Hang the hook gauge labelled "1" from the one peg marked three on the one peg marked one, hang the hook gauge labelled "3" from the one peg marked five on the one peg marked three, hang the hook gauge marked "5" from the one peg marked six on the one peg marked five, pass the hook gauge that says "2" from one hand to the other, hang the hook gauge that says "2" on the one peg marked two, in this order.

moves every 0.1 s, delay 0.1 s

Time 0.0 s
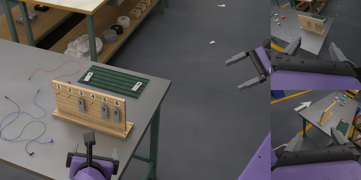C539 R586671484413549494472462588094e688705505 L473667397496546589598519495094e515698300

hold
B504500500
B514500500
B527500500
B541500500
B552500500
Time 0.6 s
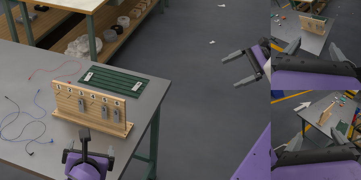C539 R581670488413549494472462588094e684705508 L469666401495546589598520495094e511698303

B561500500
B565500499
B567500499
B565500499
B560500500
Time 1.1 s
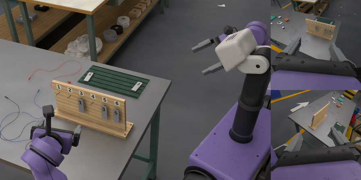C539 R553671510413549494472462588094e656705531 L441667424496546589598519495094e483698326

B551500500
B540500500
B527500500
B513500500
hold
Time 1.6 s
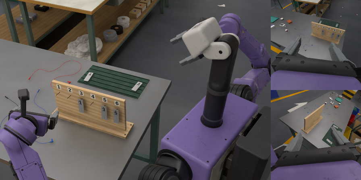C539 R539671522413550494472463588094e643705542 L427667436496546589598519494094e469698337

hold
hold
hold
hold
hold
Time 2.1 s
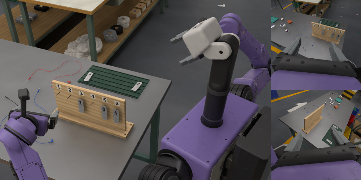C539 R540671522413549494472462588094e642705542 L427667435496546589598519495094e469698338

hold
hold
hold
L502515517502503498460
L505530534504506496460
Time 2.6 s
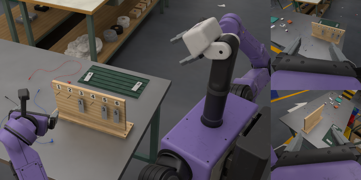C539 R540671522413549494472462588094e642705542 L427667436496546589598519494082e469698338

L507543549505509494460
L508548555506509493500
L508549556506510493500
L509550555506509493500
L509550555507510493500
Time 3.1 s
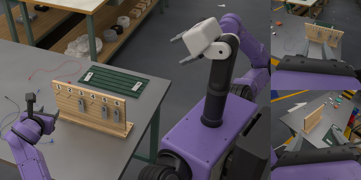C539 R540671522413549494472462588094e642705542 L430685456511539591598512483042e466695341

L509550555507509493500
L508550555507509493500
L507550555506509493500
L507550555506509493500e471489544
L507550555506509494500e469503550
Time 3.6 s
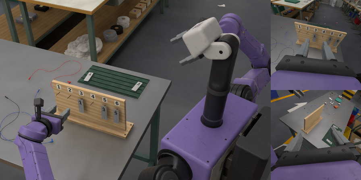C539 R540671522413549494472462588094e642705542 L433702475526531592596505472042e459688349

L508549554507509494500e471517550
L509547551506508494500e474530549
L510544544505506495500e480534542
Re500500500 L510539536e487533532
L508529525e493527522
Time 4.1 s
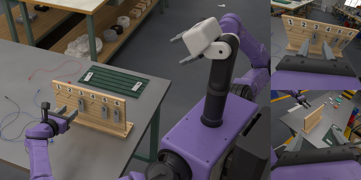C539 R540671522413549494472462588094e642705542 L437722496538522590592500461042e448696370

L505519515
L502510507
hold
hold
hold
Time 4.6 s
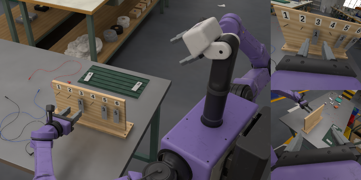C539 R540671522413549494472462588094e643705542 L438727500538521590592500461042e447700373

hold
L505509515e498511511
L510517529e496521524
L514519538e496526530
L513513536e497522529
L510506526e499516520
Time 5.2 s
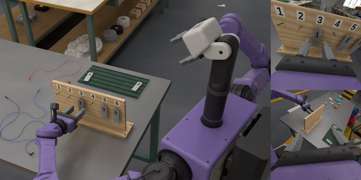C539 R540671522413549494472462588094e642705542 L441732509539521590592500460042e446706381

Le500510511
L503500506
hold
hold
hold
L500500500500500500460
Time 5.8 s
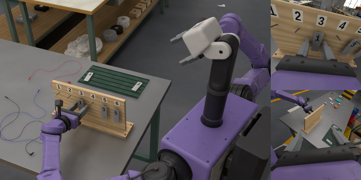C539 R540671522413549494472462588094e643705542 L443732513538521590592500461042e446709384

L500500500500500500460
L500500500500500500460
hold
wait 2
L498499495
L496498491e502504491
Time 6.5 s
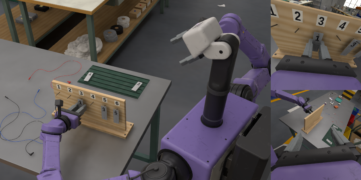C539 R540671522413549494472462588094e643705542 L443732513538521590592500461024e446709384

L494497486e503505486
L491497484e503508488
L482497487e503508492
L469497493500500500500
L455498505
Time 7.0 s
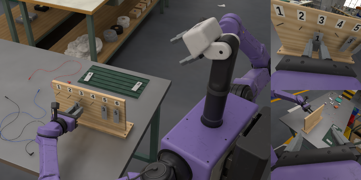C539 R540671522413549494472462588094e642705542 L438731508538521590592500461024e446711380

L445499517
L441500525
L444501528
L462501526
L481501522
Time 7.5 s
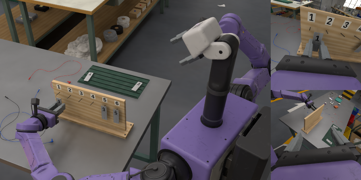C539 R540671522413549494472462588094e642705542 L419731515539521590592500460024e446712395

L495501515
hold
hold
L500500501
L500500501
hold
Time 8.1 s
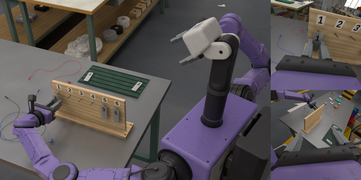C539 R540671522413549494472462588094e642705542 L416732520538521590592500461024e447712405

hold
hold
L501500501
L501500502
L502500503
L502501504
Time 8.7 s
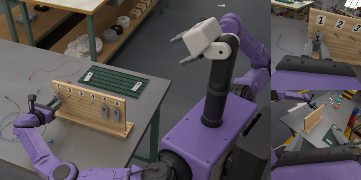C539 R540671522413549494472462588094e642705542 L416731520538521590592500461024e447712405

L502501506
L503501507
L503501507
L503501507
L502501505
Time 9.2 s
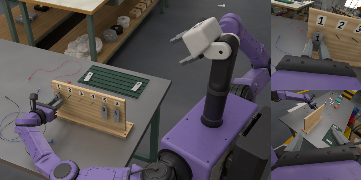C539 R540671522413549494472462588094e642705542 L417732522538521590592500461024e447712407

hold
hold
hold
L500500500500500500518
hold
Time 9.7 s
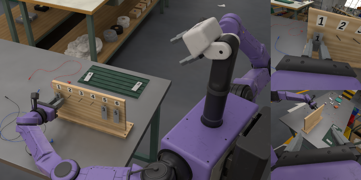C539 R540671522413549494472462588094e642705542 L417732524538521590592500461024e447712408

hold
hold
hold
hold
L495498485
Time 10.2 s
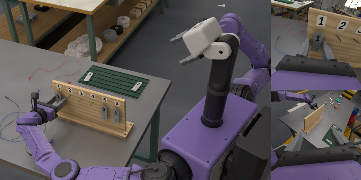C539 R540671522413549494472462588094e642705542 L417732524538521590592500461042e447712408

L493496471
L505496460
L524497459
L545498462
L558499466
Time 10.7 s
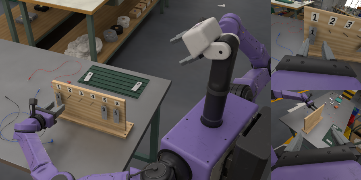C539 R540671522413549494472462588094e642705542 L420731513538521590592500462042e446712396

L565500468
L568502469
L568502469
L568502470
L567502473
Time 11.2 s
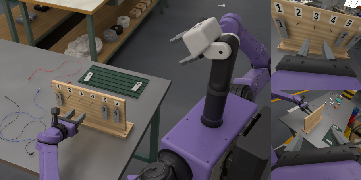C539 R540671522413549494472462588094e643705542 L444732500537521590592500462042e448712373

L564501479
L551501494
L537500509
L524500521
L516500526e490499524
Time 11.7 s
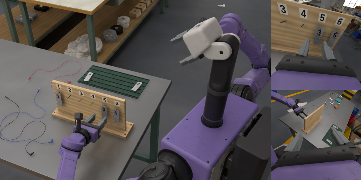C539 R540671522413549494472462588094e642705542 L466732497538521590592500461042e451710364

L510500521
L506500513
hold
hold
hold
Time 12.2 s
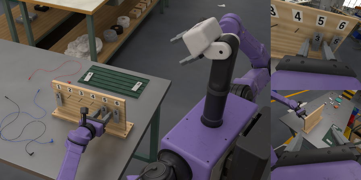C539 R540671522413549494472462588094e642705542 L468732502538521590592500461042e449710370

hold
L500500500500500500460
L500500500500500500460
L500500500500500500467
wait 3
L498499495
L496498491
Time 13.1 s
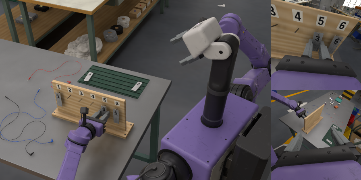C539 R540671522413549494472462588094e642705542 L468732502538521590592500461024e449710370

L494497486
L491497484
L481497487
L470497494
L455498506
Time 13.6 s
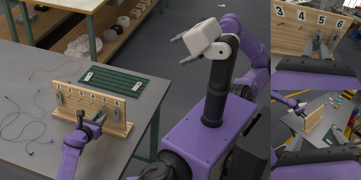C539 R540671522413549494472462588094e642705542 L464731497538521590592500461024e450709365

L445499517
L440500524
L444500527
L462501525
L481501522
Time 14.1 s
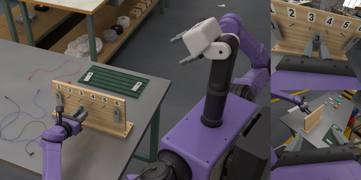C539 R540671522413549494472462588094e642705542 L444731504539521590592500460024e448711374

L495501515
hold
hold
hold
hold
L501500501
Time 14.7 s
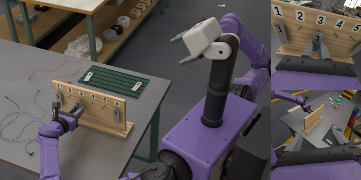C539 R540671522413549494472462588094e642705542 L441731509538521590592500461024e447712380

L502501502
L502501504
L502501504
L502501506
L502501507
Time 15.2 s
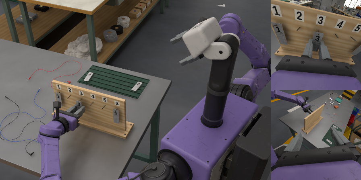C539 R540671522413549494472462588094e642705542 L442732510538521590592500461024e447713381

L503501507
L503501507
L503501505
hold
hold
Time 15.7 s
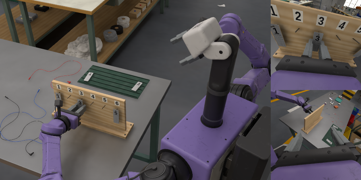C539 R540671522413549494472462588094e642705542 L443732513538521590592500461024e446713383

hold
L500500500500500500518
hold
hold
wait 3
L495498486
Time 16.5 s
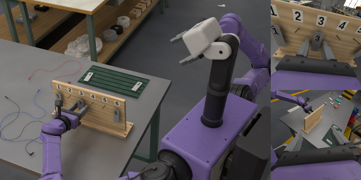C539 R540671522413549494472462588094e642705542 L443732513538521590592500461042e446713383

L493496472
L504495461
L523496459
L543499462
L556501466
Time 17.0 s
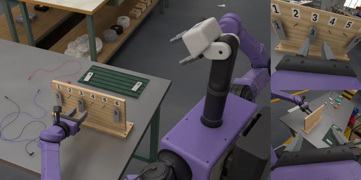C539 R540671522413549494472462588094e642705542 L447731500538521590592500462042e449711370

L562502469
L564502471
L563502474
L560502481
L547501496
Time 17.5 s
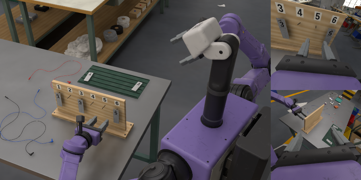C539 R540671522413549494472462588094e642705542 L471732489537521590592500462042e454708357

L534501511
L521500522
L515500525
L509500520
L506500512
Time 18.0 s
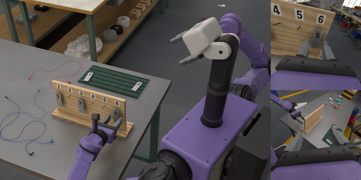C539 R540671522413549494472462588094e642705542 L480732495538521590592500461042e452709361

hold
hold
hold
hold
L500500500500500500460
L500500500500500500460
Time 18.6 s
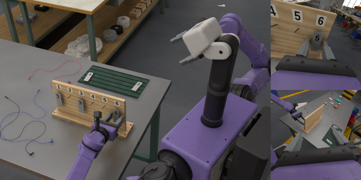C539 R540671522413549494472462588094e642705542 L481732497538521590592500461040e450708365

L500500500500500500460
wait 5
L498499496
L496498491
L494497486
L492497484
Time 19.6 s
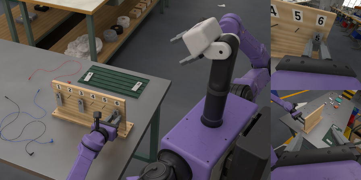C539 R540671522413549494472462588094e642705542 L481732496538521590592500461024e451708363

L484497486
L474497492
L464498504
L460500514
L471501520
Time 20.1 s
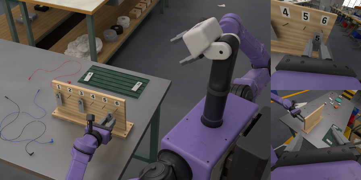C539 R540671522413549494472462588094e642705542 L474731492538521590592500461024e453709359

L485502519
L496501513
L500501507
hold
L500500501
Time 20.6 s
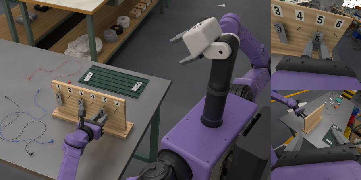C539 R540671522413549494472462588094e642705542 L467731498538521590592500461024e451711365

hold
hold
L501500501e499497501
L501500502e498496504
L501501504
L502501504
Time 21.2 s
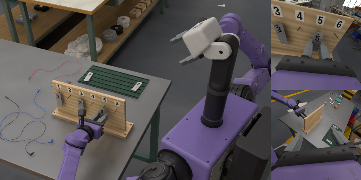C539 R540671522413549494472462588094e642705542 L467731499538521590592500461024e450710366

L502501505
L503501506
L503501507
L503501507
L502501505
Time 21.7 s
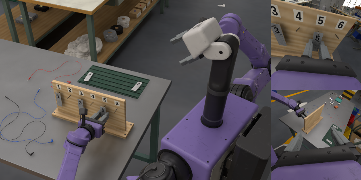C539 R540671522413549494472462588094e642705542 L468732501538521590592500461024e449710368

hold
hold
hold
L500500500500500500518
hold
hold
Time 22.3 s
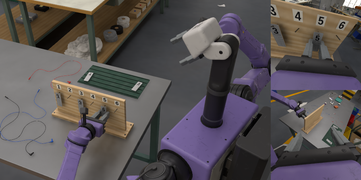C539 R540671522413549494472462588094e642705542 L468732502538521590592500461041e449710369

hold
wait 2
R491504508498508500460 L494498486
R483508517496515500460e502488499 L488493472
R475511523494522501460 L480483466496497498500
R472512525493524501484 L476472470492495496500
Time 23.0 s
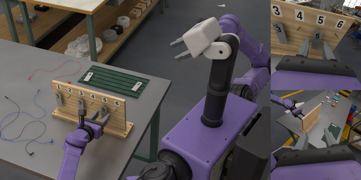C539 R536673526413549502483466592052e643702542 L465731496538521590592499462042e451709363

R472512527493525501500 L474460482488493495500
R472513529493525501500 L474453493484491493500
R472514529493526501500 L475448502482489492500
R472516527493526501500 L476447508481488492500
R473518526493526501500 L479447515481488492500
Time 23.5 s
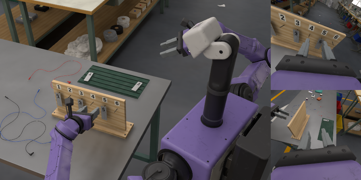C539 R526677535417550524512474596038e640695545 L457715492531534589595486472042e452699360

R474521526493526501500 L481450522481488492500
R475525526493526501500 L486454529481487491500
R476527526493526501500 L489459535480487491500
R479527522493526501500 L493463540479486491500
R483525519493526501500 L496465544479487491500
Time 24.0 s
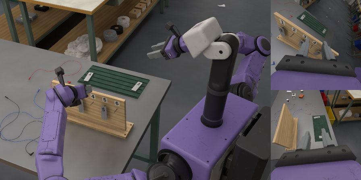C539 R515687546430553547547484587038e628682551 L450696503522556580595469496042e448681377

R487523516493526501500 L499468547480487491500
R489522515493526501500 L501469550480487492500
R490522514493525501500 L501471551481487492500
R490523513493525501500 L502471552481488492500
R491522512494523501500 L502474549483489493500
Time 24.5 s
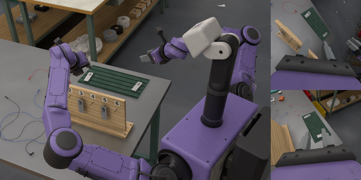C539 R510696552448558563574493567038e614672553 L449684522517574565589460522042e453665406

R492522510494522501500 L503475545484490493500
R493521509494521501500 L503480536488492495500
R493524509494522501500 L503487523
R492526510494524501500 L502494512497497499500
R491528510493525500500
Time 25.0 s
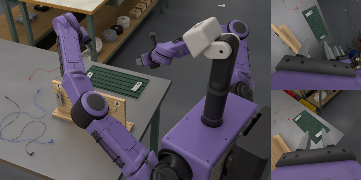C539 R508704556466563570589498545038e604668553 L450677535516582554584459537042e466660429

R490529509493525500500
R491530509493525500500 L499500500500500500500
R492530509493525501500
R492530509493525501500
R491530509493525501500
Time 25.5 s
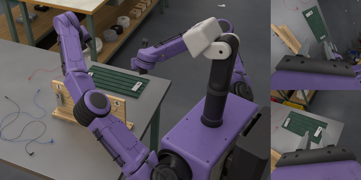C539 R504716560490569571599501513038e588666552 L450676536516583554583459537042e468660432

R491531508492525501500
R491531508492525501500
R491531508493525501500
R491530507493525501500
R492529506493525501500
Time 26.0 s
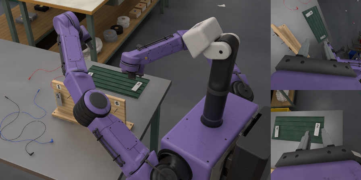C539 R500729564515577562597502475038e572671551 L450676536516582554583459537042e468660432

R492530505493522501500
R494533504495516500500
R495532503497510500500
R498526502
R499516501
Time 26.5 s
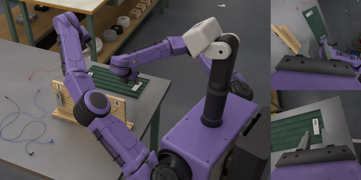C539 R498740565527581552589500455038e564678550 L450676536516582554583459537042e468660432

R500508500
hold
hold
hold
R503511507500501500500
R507522513500502500500
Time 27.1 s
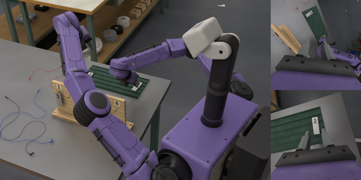C539 R498743565527581552589500454038e564680551 L450676536516582554583459537042e468660432

R508530514
R505529510
R503521505
R501513501
hold
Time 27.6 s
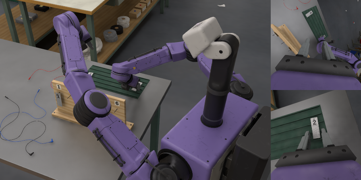C539 R500753569528581552588500452038e564686552 L450676536516583554583459537042e468660432

hold
hold
hold
R500500500500500500462
hold
hold
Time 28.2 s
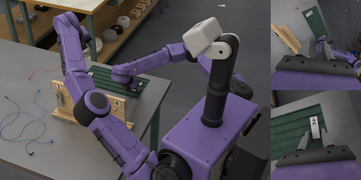C539 R500753569528581552588500452024e564686552 L450676535516582554583459537042e468660432

hold
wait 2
R499485499
R498469496501498500500
R494455490504493497500
R491450483508488494500
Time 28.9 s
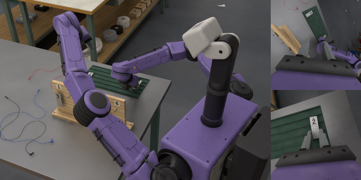C539 R499749569528581552588500453024e565684552 L450676536516583554583459537042e468660432

R487448477512483492500
R485448474513481491500
R484448473514480491500
R484449472514480491500
R483450472514480491500
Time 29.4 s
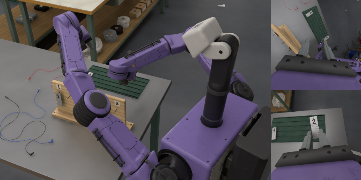C539 R493727559520567571597495477024e560667543 L450676535516582554583459537042e468660432

R483452471514480490500
R483454471513480490500
R483456471513480490500
R483458471513479491500
R482459471514479491500
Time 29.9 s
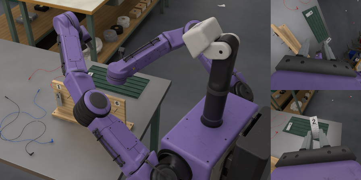C539 R487710549508553585599486500024e557657534 L450676535516582554583459537042e468660432

R482461470514479491500
R482463469514480491500 L502499499
R482464469513480491500 L512499495
R482465469513480491500 L524497491500500499500
R482465468513479491500 L534497487
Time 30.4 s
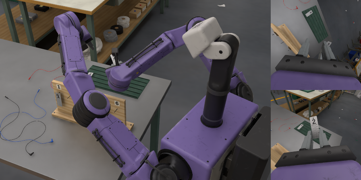C539 R480694536486536592592470525024e557646522 L453676535516583554583459537042e467659429

R483468469513480492500 L539496486
R487476477510486494500 L541496485500500499500
L539497486
L529498490
hold
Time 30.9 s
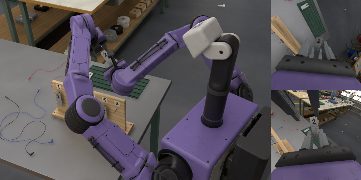C539 R475685527472526593584459537024e558642517 L467675529517582555583458537042e464656420

R500500500500499500500
hold
hold
hold
L503510504
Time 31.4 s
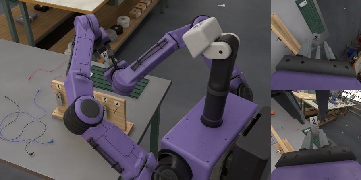C539 R475685527471526592583459537024e558642517 L469675529517582554583458537042e464655419

L505519509500499500500
L507526512
R500500501 L507526512
L505519509501500500500
L503511505
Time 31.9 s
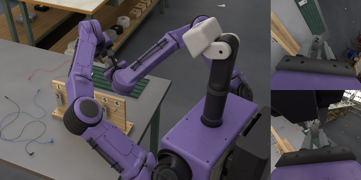C539 R475686528471526592583459537024e558642517 L471683532516582554583458538042e463658421

hold
hold
hold
L500500500500500501460
L500500500500500501460
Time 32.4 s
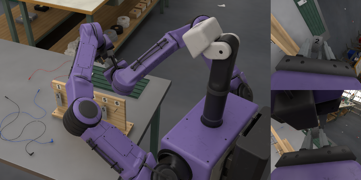C539 R475686528471526592583459537024e558642517 L471684533517582555583458538041e463659421

L500500500500500500473
hold
hold
hold
R501499500500500500518
hold
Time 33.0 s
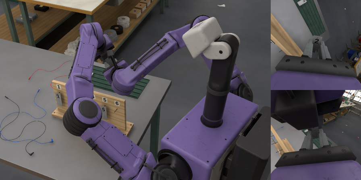C539 R475686528471526592583459538024e558642517 L471684533517582555583458538024e463659421

hold
hold
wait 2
R505501489 L497497503
R511501481 L492494503501500501500
R520500487 L480495492506504503500
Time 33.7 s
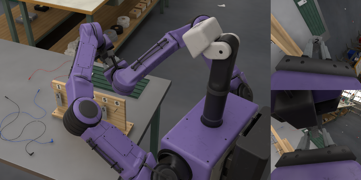C539 R476686525471526592583459538042e559642516 L470683534517582555583458538024e463659422

R527499503 L468499476512507506500
R531497522 L458502461518511509500
R530497533 L453506454520513510500
R522497528 L453508452521514510500
R513499518 L455510454520514510500
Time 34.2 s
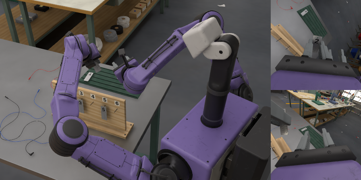C539 R487685531471526592583459538042e569640523 L455684521516570569591462518024e452666402

L458514458521513511500
R501500501500501500500 L460520463521513511500
L462530471521513511500
L465539479521514510500
R501500501 L468550489520513510500
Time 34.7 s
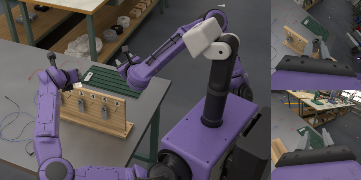C539 R488685533471526592583459537042e570640524 L441691508521553582596473494024e447680384

L471558497521513510500
L475564505520512510500
L478567510520512510500
L482567514519512510500
L485563515518511509500
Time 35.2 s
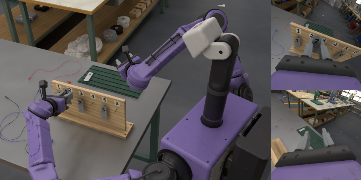C539 R488685533472526592583459537042e570640524 L431714508531534589595490471024e445699380

L491548517513507507500
L498530517508504504500
L502513513
L503504508
L502501504
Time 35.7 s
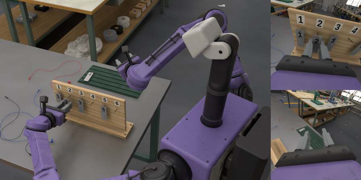C539 R488685533472526592583459537042e570640524 L429729514536523590593501463024e446713389

hold
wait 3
L501499500
L501499501
L502499503
L502500504
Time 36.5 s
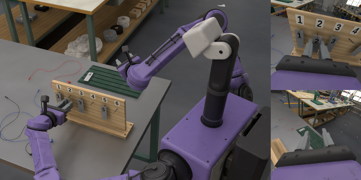C539 R488685533472526592583459537042e570640524 L429729515536523590593501463024e446713390

L503500506
L503501507
L503501507
L503501507
L502501505
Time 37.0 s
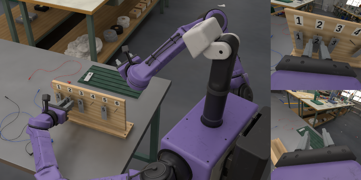C539 R488685533472526592583459537042e570640524 L430729517536523590593501463024e446713392

hold
hold
hold
L501500500500500500518
hold
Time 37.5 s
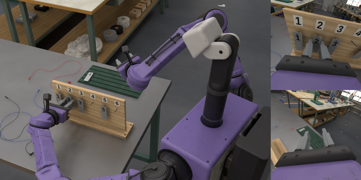C539 R488685533472526592583459537042e570640524 L430730518536523590593501463024e446714392

hold
hold
L499500498
L495501489
L490502477
L486500466
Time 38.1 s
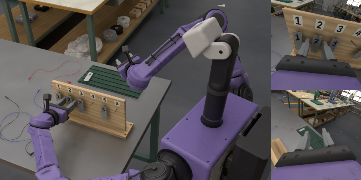C539 R488685533472526592583459537042e570640524 L430730517536523590593501463042e446714390

L483496460
L482489456
L482484456
L487485467
L493490481
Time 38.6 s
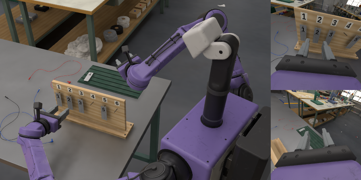C539 R488685533472526592583459537042e570640524 L424728503536523591593501463042e447712380

hold
hold
hold
hold
hold
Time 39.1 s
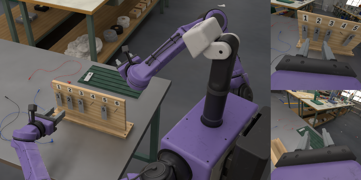C539 R488685533472526592583459537042e570640524 L422725498536523590593501463042e447711377

hold
L500500500
hold
hold
hold
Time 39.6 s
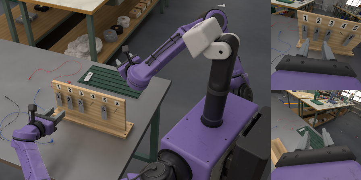C539 R488685533472526592583459537042e570640524 L422725498536523590593501463042e447711377

hold
hold
hold
hold
hold
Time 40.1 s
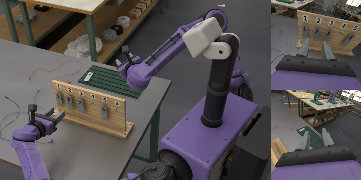C539 R488685533472526592583459537042e570640524 L422725498536523590593501463042e447711377

done
